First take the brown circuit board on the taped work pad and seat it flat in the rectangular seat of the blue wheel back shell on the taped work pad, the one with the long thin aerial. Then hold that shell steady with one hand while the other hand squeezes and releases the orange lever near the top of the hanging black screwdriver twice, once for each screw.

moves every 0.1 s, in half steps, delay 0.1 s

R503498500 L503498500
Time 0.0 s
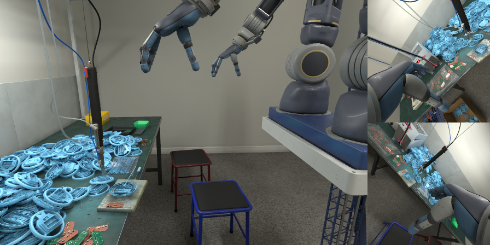C515 R545505474500600500400500498081t513490603i518589604m503590605r489590602e611406432 L495496364500600500600500502081t513510603i518411604m503411605r489410602e590406360

R503502500 L503502500
R503512500e500514500 L502512499e500514500
R502526499e502528499 L502524499e502528499
R502536499e500538500 L503536500e502538499
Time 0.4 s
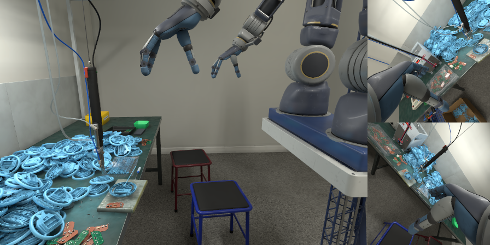C515 R545507474500600500400500498081t513490603i518589604m503590605r489590602e611407432 L495499364500600500600500502081t513510603i518411604m503411605r489410602e590407360

R503546500e492540503 L503544500e497540500
R503550500e491540504 L503548500e496542501
R503544500e497540502 L502542499e498542501
R503540500e498540501 L503542500e498540501
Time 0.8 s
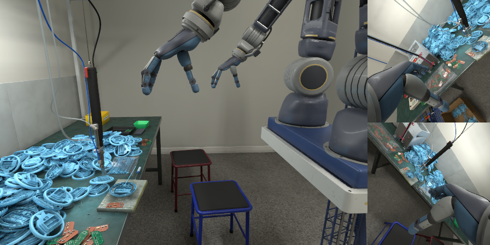C515 R545518474500600500400500498081t513490603i518589604m503590605r489590602e610416432 L495509364500600500600500502081t513510603i518411604m503411605r489410602e589416360

R502536499e502540499 L503538500e500540500
R502538499e502540499 L504536499e502540499
R503538500e502540499 L503536498e502540499
R503538500e502540499 L502538499e500540500
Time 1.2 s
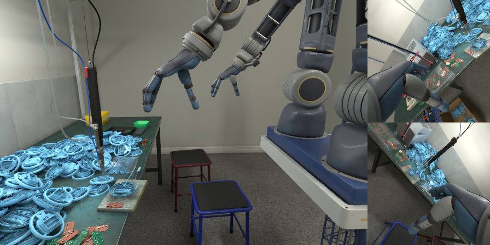C515 R545527474500600500400500498081t513490603i518589604m503590605r489590602e610425432 L495518364500600500600500502081t513510603i518411604m503411605r489410602e589425360

R503538500e500540500 L503540500e498540501
R502538499e502540499 L503538500e501540502
R502538499e502542499 L503536500e502540499
R503540500e500542500 L503538500e500542500
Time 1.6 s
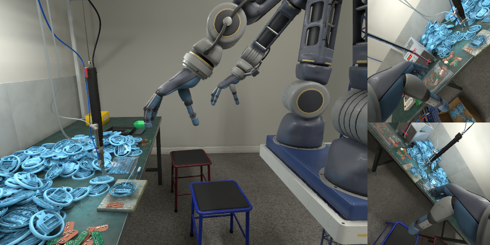C515 R545535474500600500400500498081t513490603i518589604m503590605r489590602e610433432 L495527364500600500600500502081t513510603i518411604m503411605r489410602e589434360

R503536500e504542499 L502536499e503540500
R502526499e514542495 L501526502e507540500
R502512499e511526495 L502512499e507524500
hold
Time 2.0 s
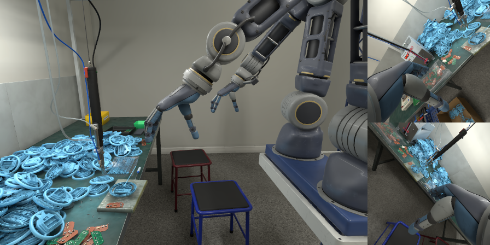C515 R544543474500600500400500498081t513490603i518589604m503590605r489590602e611443432 L495534364500600500600500502081t513510603i518411604m503411605r489410602e590443360

R503498500
hold
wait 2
Lm500501500
Li498500500m500516499r500509501
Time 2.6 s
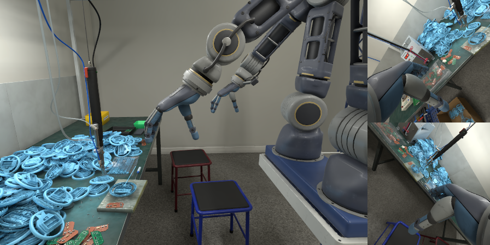C515 R545543474500600500400500498081t513490603i518589604m503590605r489590602e612444432 L495534364500600500600500502081t513510603i518411604m503411605r489410602e590444360

Li496500500m500537488r500536496
Li496500500m501547468r502554473
Li497500500m502536463r502545457
Lm501517472r502522461
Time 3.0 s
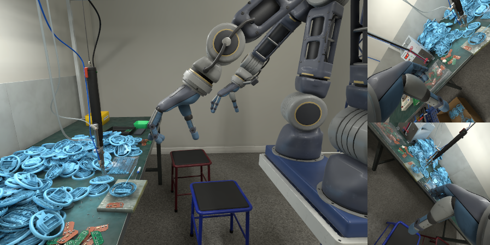C515 R545543474500600500400500498081t513490603i518589604m503590605r489590602e612444432 L495534364500600500600500502069t513510603i514411604m504446594r489445597e590444360

hold
Lm500502494
Lm500500496r500500496
Lr500499497
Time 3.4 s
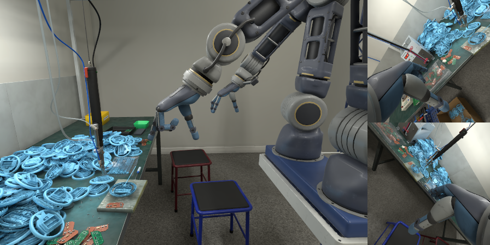C515 R545543474500600500400500498081t513490603i518589604m503590605r489590602e612444432 L495534364500600500600500502061t513511603i513411604m505463565r491467559e590444360

Ri501500500r500491501
Rm501500500r500464495
Ri502500500m502500500r502446473
Rr502456456
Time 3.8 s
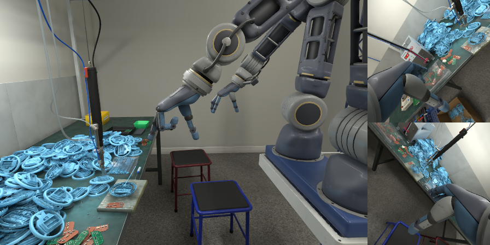C515 R545543474500600500400500498081t513490603i518589604m503590605r489577603e612444432 L495534364500600500600500502061t513511603i513411604m505463563r491466556e590444360

Rr502479460
hold
hold
R499496498t500501500i500499500m500499500r500500497 L503498500t500499500i500501500
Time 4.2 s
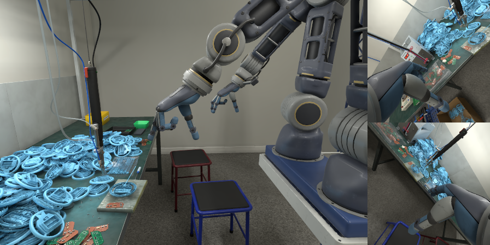C515 R545543474500600500400500498081t513489603i520589604m505590605r491534559e612444432 L495534364500600500600500502061t513511603i513411604m505463563r491466556e590444360

R488486494508496501500t500512501i500485501m500488500 L504500509494502502500t500492501i499509500
R474474487518492504500 L506502518490504503500t500488496i500513494
R464464481522488507500t500513501m500488500 L503504522487504502500t500485490i500515488
R458460479523488505500t500505500m500495500 L503504525487506502500t500487487i500512488
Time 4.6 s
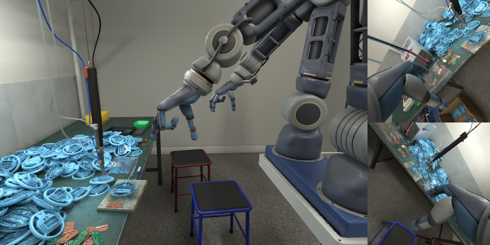C515 R541540473499600506400499495068t513498604i520577606m505581605r491534556e615444431 L496534366499600496600501500049t513504604i513420604m505463563r491466556e590444360

R455458478526488506500m500499500 L501508529485506503500t500489489i500510492
R452458478527486507500t500510500i500495500m500496500r500500499 L498512531485506503500t501489494i501510497
R448458475529484509500t500501500i500499500m500499500r501500500 L491518536485508503500t501489498
R447460474530484511500t500510500i500496500m500495500r500500499 L485526540482510503500t501496500i501505500
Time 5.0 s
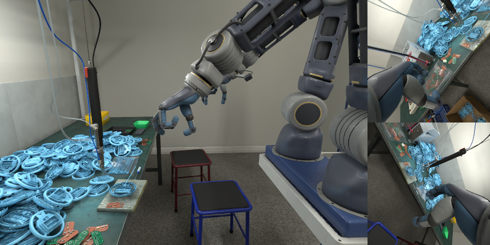C515 R531531469493596525401497485057t513505605i520573605m505576605r491534556e619445427 L495536372497599485600502496026t513488591i513435592m505463563r491466556e588444362

R446462472531484512500t500497500i500502500m500499500r500500501 L475538547485510503500t500499500i500504500
R446466472531486512500 L463550551488508504500i500503500
R446470472531486512500m500501500 L454562552492508503500t500499500
R446470472532486514500 L448568552495508503500t500496500
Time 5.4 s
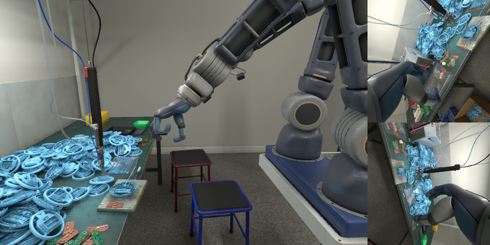C515 R518523464481587545404494472052t513508605i520572605m505573605r492534556e618445425 L489545381494596474599503489018t514483591i514441591m505463563r491466556e576447367

R445472471532484514500 L446570548500506503500t500497499i500503499r500500499
R446476472530484515500r500500499 L445572547504504502500t501491497i502510496m501500498r500500498
R443478472530484515500 L444574545507502503500t500498499i500502499m501500500r500500499
R443478472532486517500 L444574545507500503500t500500501i499497501r500500501
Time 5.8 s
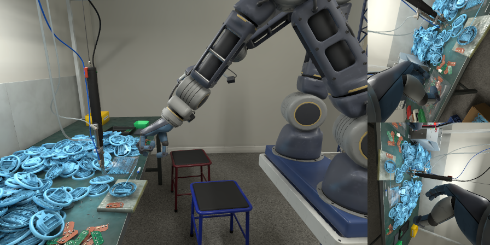C515 R505517458466571562409492459055t513505605i520573605m505573605r492534556e612444425 L477561392491596474599504484012t514479590i515445590m505463562r491466555e557457376

R441480473530484518500 L444574545510496503500m500500501r500500501
R439482472529482516500 L444574545511494502500
R436482472528482515500 L445574547512494504500
R434482473529482516500 L446574548512492504500
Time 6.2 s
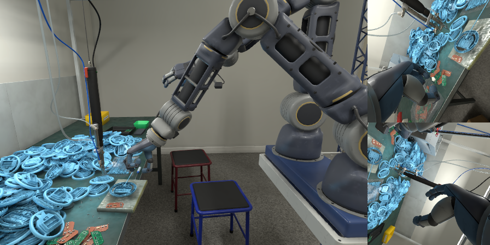C515 R491512453451551571416492447055t513505605i520573605m505573605r492534555e602443427 L464578402491597480599506487013t514479591i514442591m506463562r491466555e540471382

R431484473527480517500 L449574549515488504500
R430484474526476516500 L452574549517484503500
R427484476523474515500 L454570550517482503500
R423484478520474515500 L460564548515482504500
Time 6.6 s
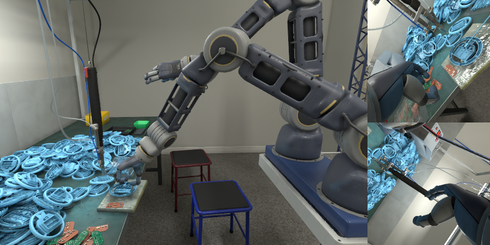C515 R474508447435529570426495433055t513505605i520573605m505573605r492534555e589444428 L452595413490599490600509497014t514479591i514442591m505463562r491466555e528489388

R422484480518472514500 L469550539513484505500
R422484480518470514500 L479536529510488503500
R424484480515470514500 L490518514506494501500
R430484481512472514500 L498504504
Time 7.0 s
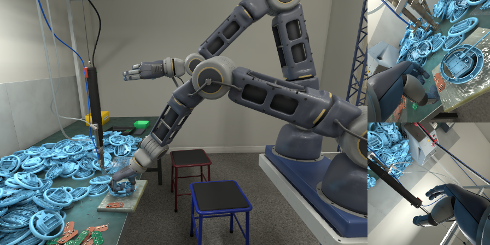C515 R456504441419512557442498418055t513505605i520573605m505573605r492534555e573447430 L444607422489599498599511510014t514479591i514442591m505463562r491466555e522504392

R445486485509478513500
R461492491507484510500
R481494494503490505500
R496496498
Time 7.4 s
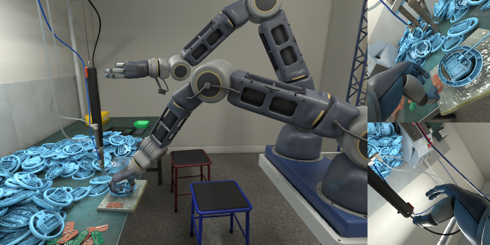C515 R443501438410500543457500410055t513505605i520573605m505573605r492534555e563451434 L444608423489599499599511510014t514479591i514442591m505463562r491466555e522505392

hold
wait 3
R504496499 L503496500
hold
hold
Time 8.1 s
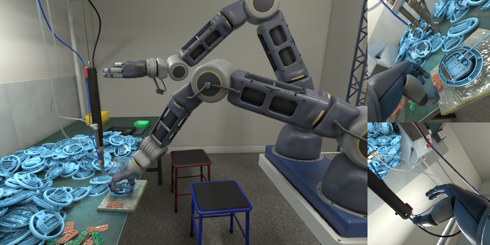C515 R442501437409500542458500409055t513505605i520573605m505573605r492534555e562452434 L444607423489599499599511510014t514479591i514442591m505463562r491466555e522505392

R502496499
hold
L503500498
L501514492
L498530487501502502500
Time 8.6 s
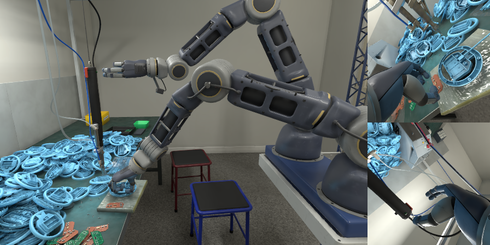C515 R442501437409500542458500409055t513505605i520573605m505573605r492534555e562452434 L444608423489599499599511510014t514479591i514442591m505463562r491466555e522505392

L498534487
L499530488500502500500
L500524493
L499518496
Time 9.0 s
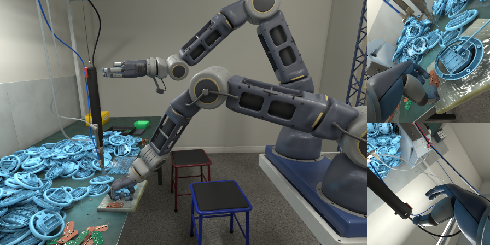C515 R442501437409500542458500409055t513505605i520573605m505573605r492534555e562452434 L444615421489599499599511509014t514479591i514442591m505463562r491466555e520510392

L502516499
L502514499
hold
hold
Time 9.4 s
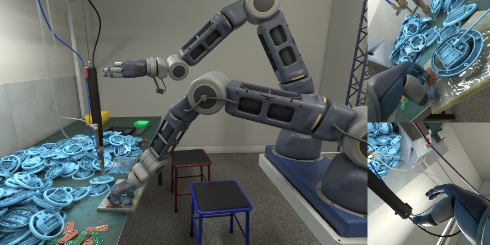C515 R442501437409500542458500409055t513505605i520573605m505573605r492534555e562452434 L443618420489599499599511509013t514478590i514442591m505463562r491466555e520513392

hold
Lt501496501i501505500
hold
hold
Li500505500
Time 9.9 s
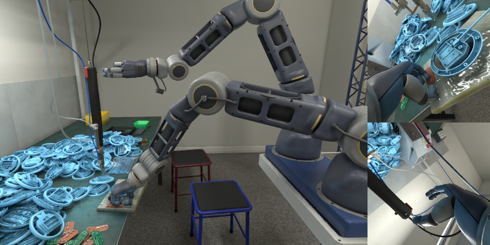C515 R442501437409500542458500409055t513505605i520573605m505573605r492534555e562452434 L443618420489599499599511509008t514476590i515446591m505463562r491466555e520513392

L502504499i500505500
Lt500499500
Lt500503500i501505500
Li500504501
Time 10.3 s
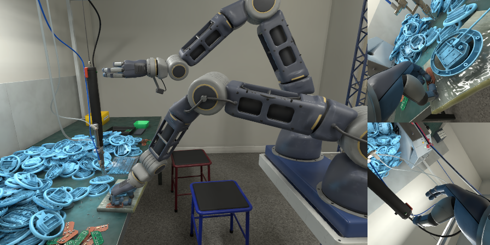C515 R442501437409500542458500409055t513505605i520573605m505573605r492534555e562452434 L443618420489599499599511509004t514474590i515451591m505463562r491466555e520513392

Lt500502501i500500501
Lt501497500i500500499
Lt501494499i501501499m500500497r500500498
L504504499t501493498i501504498
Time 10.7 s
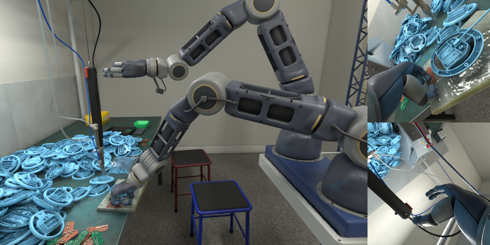C515 R442501437409500542458500409055t513505605i520573605m505573605r492534555e562452434 L443618420489599499599511509004t514475589i516453591m505463562r491466555e520513392

Lr500500497
Li500506497m500500497
Lr500500498
Lt501494498m500500497r500500498
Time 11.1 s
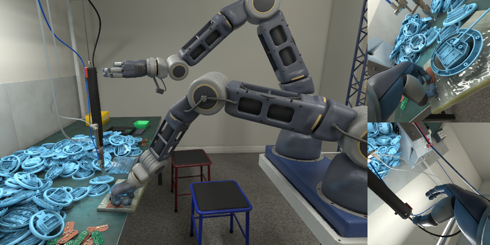C515 R442501437409500542458500409055t513505605i520573605m505573605r492534555e562452434 L443618420489599499599511509004t514474590i515452591m506463558r491466552e520513392

hold
Lm500500497r500500498
L503496498
L503488498m500500498r500499498
L503478500
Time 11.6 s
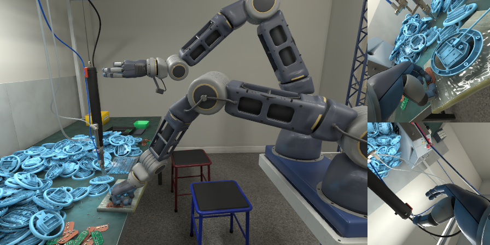C515 R442501437409500542458500409055t513505605i520573605m505573605r492534555e562452434 L443618420489599499599511509004t515474590i515452591m506463555r491466550e520513392

L501468502i501505498m500499498r500499498
L502464506
L504466512502500499500
L506476530503502493500t500492497i501506497r500499499
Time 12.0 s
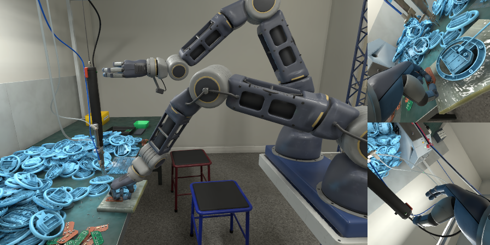C515 R442501437409500542458500409055t513505605i520573605m505573605r492534555e562452434 L443612421489599499599511509004t515474590i516452591m506462553r491465548e521509392

L507490544502506489500
L507498551504508488500
L507500551504506488500
L506500547502504489500
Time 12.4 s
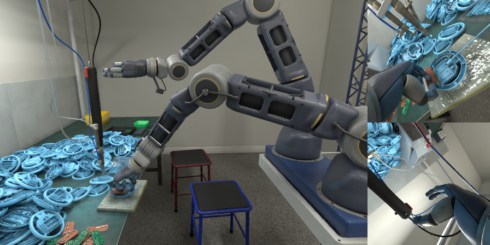C515 R442501437409500542458500409055t513505605i520573605m505573605r492534555e562452434 L445610431497600502600503505004t514474591i515452591m506462552r491464547e521509392

L506500540503504490500
L505500524
L503498508502502499500
hold
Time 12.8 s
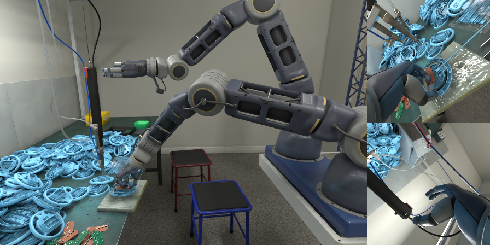C515 R442501437409500542458500409055t513505605i520573605m505573605r492534555e562452434 L446611438503600503600497503004t514474591i515452591m506462552r491464547e520513393

L502498499500500500500
L502498499
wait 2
L500502500503498498500
L500508500504494495500
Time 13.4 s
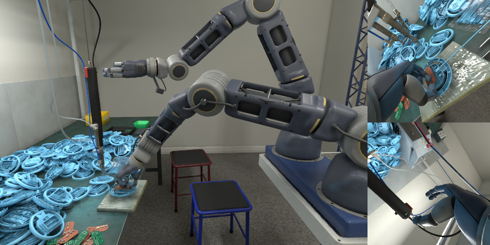C515 R442501437409500542458500409055t513505605i520573605m505573605r492534555e562452434 L446610438503600503600497502004t514474591i515452591m506462552r491464547e520513392

L500510497504494495500
L500506497502496496500
L499504498502498499500
L500504500
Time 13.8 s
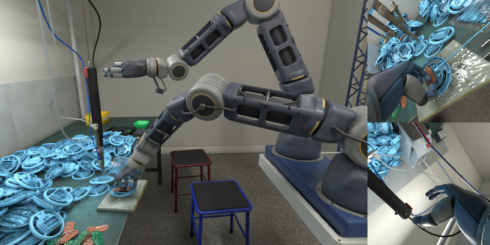C515 R442501437409500542458500409055t513505605i520573605m505573605r492534555e562452434 L445612438506600506600493506004t514474591i515452591m506462552r491464547e519516391

L500502500
Lt501494497i501505498
L500498500t500498499i500502499
Lt500501500i500499500
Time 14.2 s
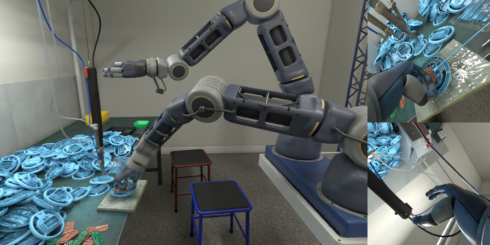C515 R442501437409500542458500409055t513505605i520573605m505573605r492534555e562452434 L445613438506600507600493506004t514474591i515452591m506462552r491464547e518517391

Lt500503500i500497500
Lt500505500i500495500
Lt500503500i499494500m500501502r500501502
Lt500501500m500500505r500502505
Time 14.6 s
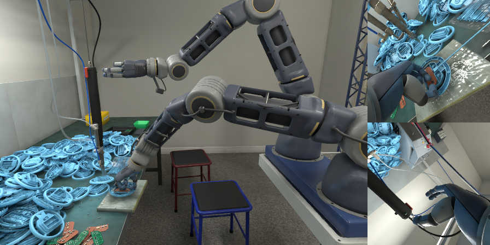C515 R442501437409500542458500409055t513505605i520573605m505573605r492534555e562452434 L445613438506600507600493506008t514476591i515450591m506462552r491464547e518517391

Lt500499500m500500506r500502506
Lm500500505r500501505
L497498500499500506500m500500505r500500504
L490498500500500510500m500501504
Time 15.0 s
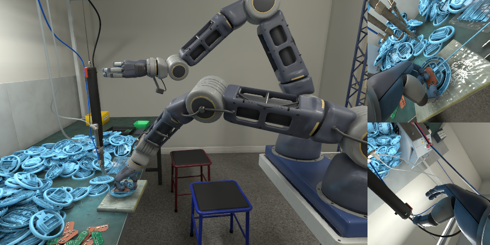C515 R442501437409500542458500409055t513505605i520573605m505573605r492534555e562452434 L445613438506600507600493506010t514477591i515446591m506463558r491466553e518517391

L488496501501500509500
L488496501
L494490502498504501500t500499500
L501484502496508501500
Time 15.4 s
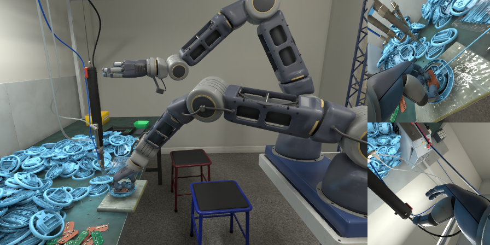C515 R442501437409500542458500409055t513505605i520573605m505573605r492534555e562452434 L442613438501600507600499506009t514477591i515445591m506464562r491466555e519518393

L504480502494510502500
L504480502494510502500
L504482502494510502500
L504484502494510502500
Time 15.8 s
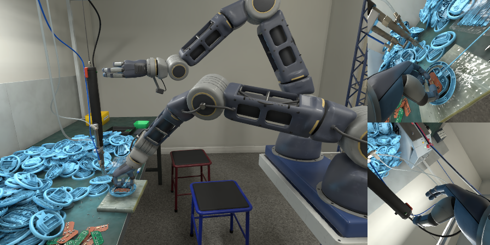C515 R442501437409500542458500409055t513505605i520573605m505573605r492534555e562452434 L442610438500600503600500499009t514476591i515445591m506464562r491466555e519515393

hold
L503494500
hold
hold
Li500499501
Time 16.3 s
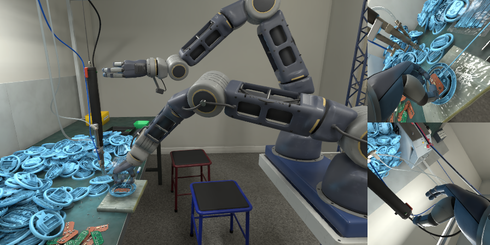C515 R442501437409500542458500409055t513505605i520573605m505573605r492534555e562452434 L442608439500600500600500495009t514476591i515445591m506464562r491466555e520514393

Lt500504504i499493504m499499504r500501501
Lt500520512i499475507m498491519r500501511
Lt500540509i501462504m498462534r498480535
Lt499548496i503456496m498434526r498447540
Lt497537488i504468491m499435509r497424520
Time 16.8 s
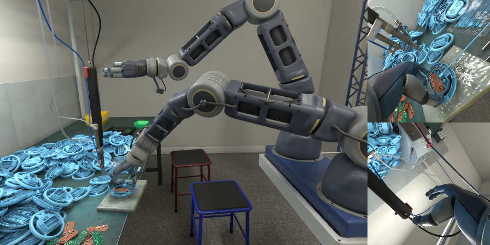C515 R442501437409500542458500409055t513505605i520573605m505573605r492534555e562452434 L442608439500600500600500495059t514502603i514416599m503445590r491461579e520514393

Lt498520487i503482492r500439499
Lt500507493m501483494
Lr501490494
R500498500 L500500500t500498502i500504504m500504504r500504503
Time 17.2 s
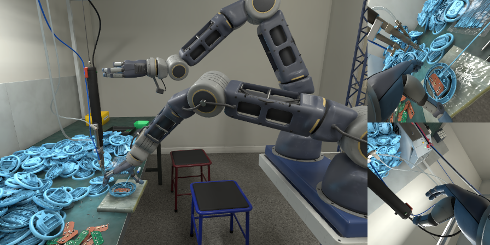C515 R442501437409500542458500409055t513505605i520573605m505573605r492534555e562452434 L442608439500600500600500495081t513531590i517391590m503390592r489391589e520514393

R486500508 L495508503t500496504m500505504r500505504
R467502516500498500500 L490516507t500496504i500505504m500506504r500505504
R458502520 L490518507t500496503i500504503m500503502r500502502
R458502520500498500500 L495516503
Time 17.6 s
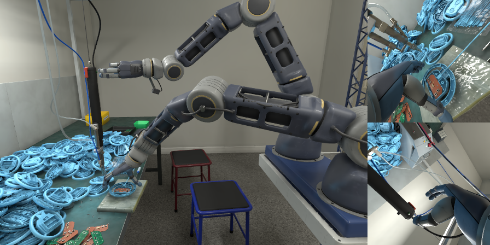C515 R437501440409500541459500409055t513505605i520573605m505573605r492534555e559453435 L440611440500600500600500495081t513527593i517395594m503395596r490395593e519517393

R462502519498498501500 L500516500500500500500
R466502517 L502514499i500502501m500501501
R481498508500498500500 L502508499i501500500m500500501
R496496501 Li500501500m500501500
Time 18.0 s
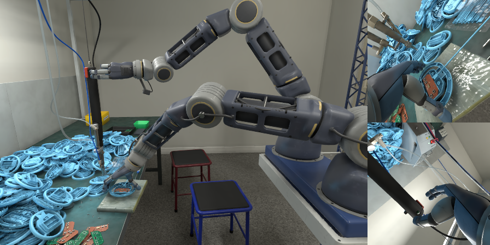C515 R428502444408500540460500408055t513505605i520573605m505573605r492534555e552458438 L440614440500600500600500495081t513525594i517398596m503396597r490396593e519521394

Lt500497502i500503501m500502500
Lt500498502i500506504m500507504r500506504
Lt500491506i500510507m500511508r500512508
Lt500490506m500509507r500511507
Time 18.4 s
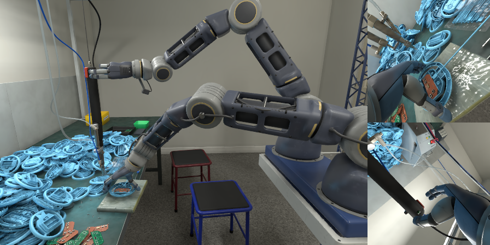C515 R428502444408500539461500408055t513505605i520573605m505573605r492534555e551458439 L440614440500600500600500495081t513523596i518401598m503400599r490399595e519522394

Lt500491505i500505503m500505503r500506503
Lt500498501i500502500m500499499r500505502
Lt500500499i500505501m500500499
hold
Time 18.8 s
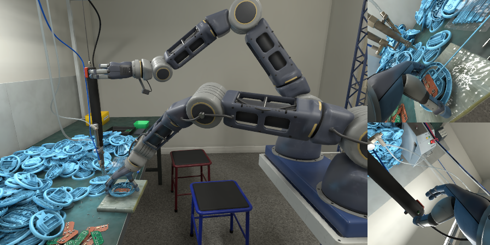C515 R428502444408500539461500408055t513505605i520573605m505573605r492534555e551458439 L440614440500600500600500495081t513519600i518405601m503406603r490408601e519522394

Lt500496501i500509504m500506502r500506501
Lt500493503
hold
Li499507503m500502501r500501500
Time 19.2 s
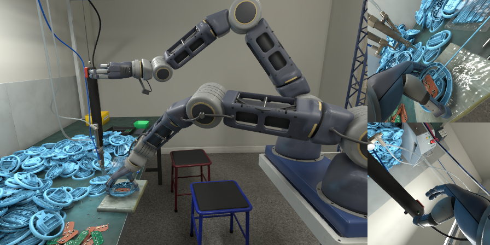C515 R428502444408500539461500408055t513505605i520573605m505573605r492534555e551458439 L440614440500600500600500495081t513519599i518407602m503409604r490413602e519522394

R501498502
R493498505 Lt498495502
R483498507
R477500509
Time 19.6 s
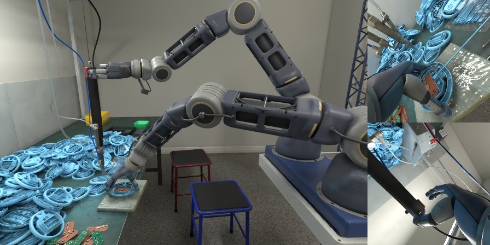C515 R427502445408500539461500408055t513505605i520573605m505573605r492534555e550459439 L440614440500600500600500495081t513518600i518405602m503409604r489412602e519522394

R476500512
R478498511
R481496508
R489498505 Lt498495501r500503501
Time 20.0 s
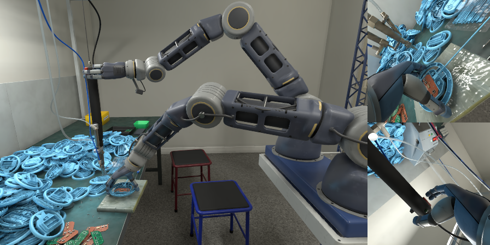C515 R421502447408500539461500408055t513505605i520573605m505573605r492534555e546462440 L440614440500600500600500495081t513518600i518406602m503409604r489412602e519522394

hold
hold
Rt500505500i500494500m500494500
Rt500511500i500488500m500488500
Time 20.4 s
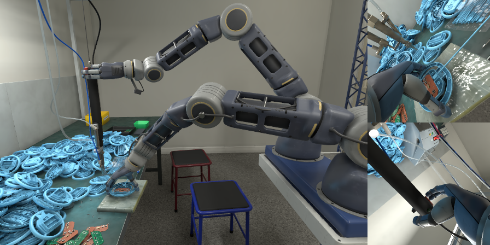C515 R420502447408500539461500408055t513505605i520573605m505573605r492534555e545463441 L440614440500600500600500495081t513518599i518406602m503409604r489413602e519522394

Rt500511500i500488500m500488500
Rt500511500i500490500m500489500
Rt500499500i500499500m500499500
Rt501516497i499493498m500493497r500500499
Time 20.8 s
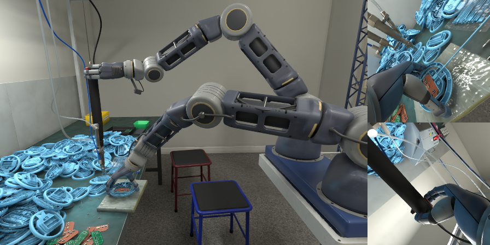C515 R420502447408500539461500408038t513512605i520563606m505563606r492534555e545463441 L440614440500600500600500495081t513518599i518406602m503409604r489413602e519522394

Rt503532490i498486496m500487494r500500497
Rt505542483i498481494m499481492
Rt505540484
Rt505540483i498478493m499477491r500500498 Lt497496501i499507503m501503501r501502501
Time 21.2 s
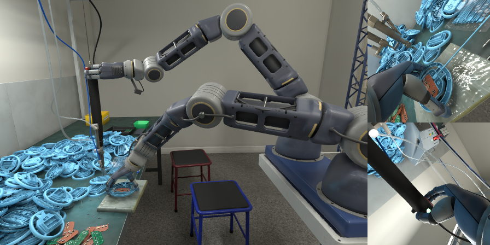C515 R420502447408500539461500408034t513516604i520562605m505563605r492534553e545463441 L440614440500600500600500495081t513518599i518406602m503409604r489413602e519522394

Rt504539483r500500498
Rr500500498
hold
Rt504540483i498478494m499478492r500500498
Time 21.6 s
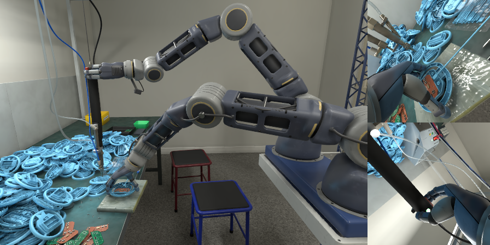C515 R420502447408500539461500408034t513515604i520562605m505562605r492534550e545463441 L440614440500600500600500495081t512518599i518406602m503409605r490413603e519522394

Rt504539484i498480494m499479492 Lt499495502r501501500
Rt501520495i499490498m500490497r500500499
Rt500499500i500500499m501500500r500500501
Rt500498500i500502500m500502500
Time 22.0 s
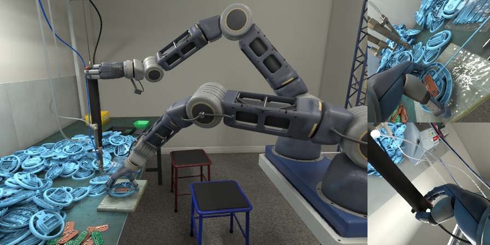C515 R420502447408500539461500408035t513514604i519562605m505563605r492534549e545463441 L440614440500600500600500495081t512518599i518406602m503409605r490412602e519522394

Rt500497500i500504500m500504500
Rt500494499i500508500m500508499r500500502
Ri500508500m500508500r500500504
Rt500498500i500503500m500503500r500500504
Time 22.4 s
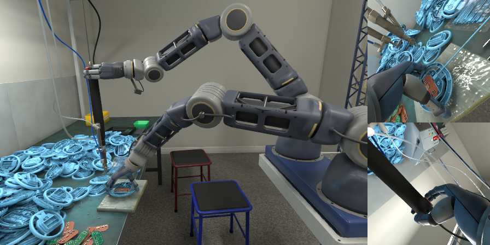C515 R420502447408500539461500408047t513509604i520568605m506569605r492534551e545463441 L440614440500600500600500495081t512518599i518406602m503409605r490412602e519522394

Rt500502500i500499500m500499500r500500504
Rt500513501i500488500m500488500
Rt500513500i500488500m500488500 Lt500495501m500502500r500502501
Rt500502500i500498500m500497500
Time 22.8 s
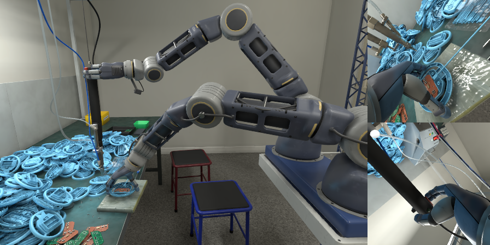C515 R420502447408500539461500408040t513513605i520565605m506565605r492534555e545463441 L440614440500600500600500495081t512518599i518406602m503409605r490412602e519522394

Rt501513497i500496499m500497498r500500499
Rt502529492i499489498m499490496r500500497
Rt504541484i498481495m499482493 Lr500501500
Rt505538485
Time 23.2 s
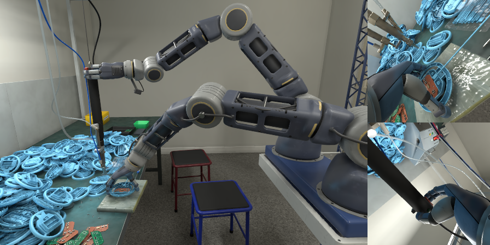C515 R420502447408500539461500408036t512516604i520564605m505565605r492534554e545463441 L440614440500600500600500495081t513518599i518406602m503409605r490412603e519522394

Rt505539484i498478494m499478492r500500498
Ri498477494r500500498
Rr500500498
Rt505539483r500500498
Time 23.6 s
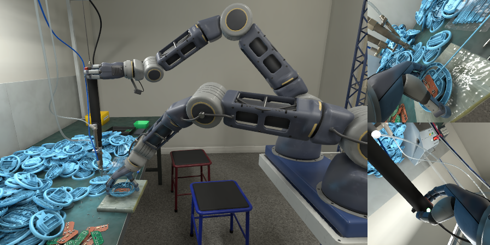C515 R420502447408500539461500408034t513516604i519563605m505564605r492534551e545463441 L440614440500600500600500495081t513518599i518405602m503409605r489412603e519522394

hold
Rt503528491i499486497m500486496
Rt500507499i500497499m500497499r500500501
Rt500498500i500501500m500501500
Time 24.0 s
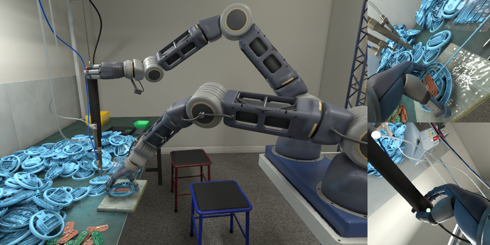C515 R420502447408500539461500408035t513516604i519563605m505564605r492534550e545463441 L440614440500600500600500495081t513518599i518405602m503409605r489412603e519522394

Rt500497500i500503500m500503500
Rt500493499i500506500m500506500r500500501
Rt500488499i500513500m500513500r500500503
Rt500491500i500509500m500509500r500500503
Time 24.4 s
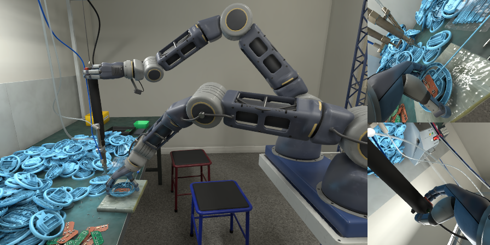C515 R420502447408500539461500408046t513510604i520568605m505568605r492534551e545463441 L440614440500600500600500495081t513518599i518405602m503409605r489412603e519522394

Rt500496500i500503500m500503500r500500503
R508498497t500501500i500498500m500498500r500500502 Lt499497501i499504502m501502500
R525498490t500502500 Lt500499500i500501500m500501500r500501500
R539498482r500500501 Lt500502499i500498499m500498499r500498500
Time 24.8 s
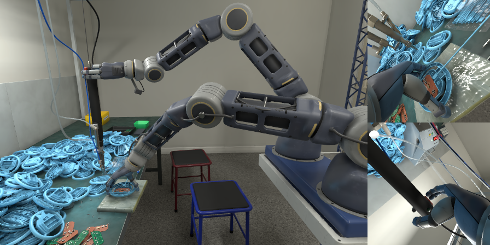C515 R421503447408500539461500408057t512504604i520574605m505574605r492534555e545463441 L440614440500600500600500495081t513518599i518405602m503409604r489412603e519522394

R548496478 Lt500503498i500497498m500496498r500496498
R553496477 Lt501506496i500492494m500491494r500491496
R553498477 Lt500509493i500491492m500489492r500489493
R553498477 L502492499t499506495i500489490m500492494
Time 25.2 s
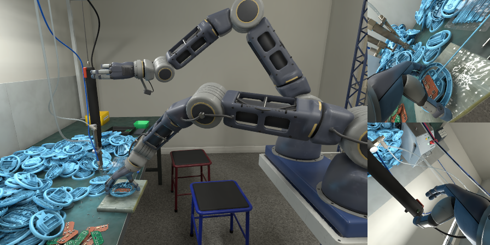C515 R431502442408500539461500408056t512505604i520573606m505574605r492534555e552457438 L440614440500600500600500495081t514523596i518402600m503403601r489406600e519522394

R553498477 L502476499t499500499i500496495r500492495
R551498478 L504462499t499497502i500500499r500495497
R545498480 L509456496t500498502i500502502
R536496484 L519454492t500499501
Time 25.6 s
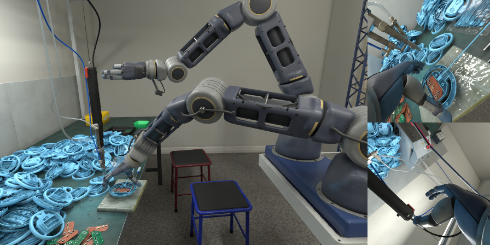C515 R442502438408500539461500408056t512505604i520573606m505574605r492534555e560453435 L440609440500600500600500495081t513525594i518396594m503397596r489397594e519518393

R519498492 L536448484i500501501
L551442476e522412482
R503498500 L558440471
L555444473
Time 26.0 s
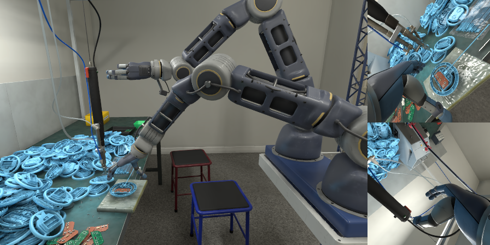C515 R445502436408500539461500408056t512505604i520573606m505574605r492534555e563451434 L449598436500600500600500495081t513525594i518397595m503396596r489396594e522503391

L544454479
L531468485
L517484493
hold
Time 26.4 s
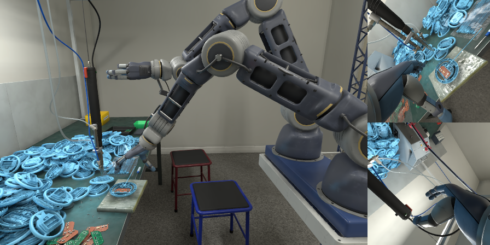C515 R445502437408500539461500408056t512505604i520573606m505574605r492534555e564451434 L457589432500600500600500495081t513525594i518397595m503396596r489396594e529488389

hold
L502498499
hold
hold
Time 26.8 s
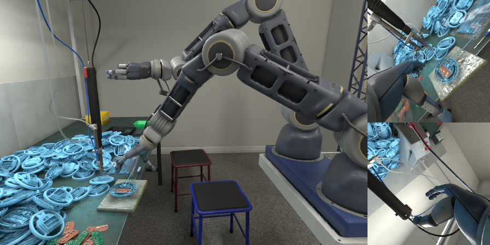C515 R445502437408500539461500408056t512505604i520573606m505574605r492534555e563451434 L457589432500600500600500495081t513525594i518397595m503396596r489396594e529488388

hold
hold
hold
hold
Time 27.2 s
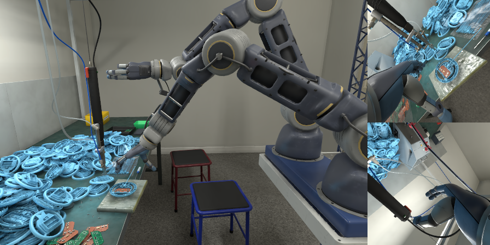C515 R445502437408500539461500408056t512505604i520573606m505574605r492534555e564451434 L457589432500600500600500495081t513525594i518397595m503396596r489396594e529488388

hold
hold
hold
hold
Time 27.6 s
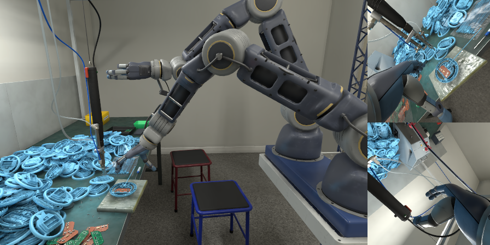C515 R445502437408500539461500408056t512505604i520573606m505574605r492534555e564451434 L457589432500600500600500495081t513525594i518397595m503396596r489396594e529488388

hold
hold
hold
hold
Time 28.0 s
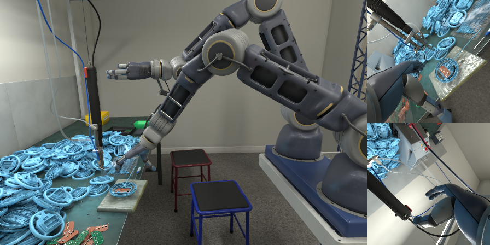C515 R445502437408500539461500408056t512505604i520573606m505574605r492534555e564451434 L457589432500600500600500495081t513525594i518397595m503396596r489396594e529488388

done
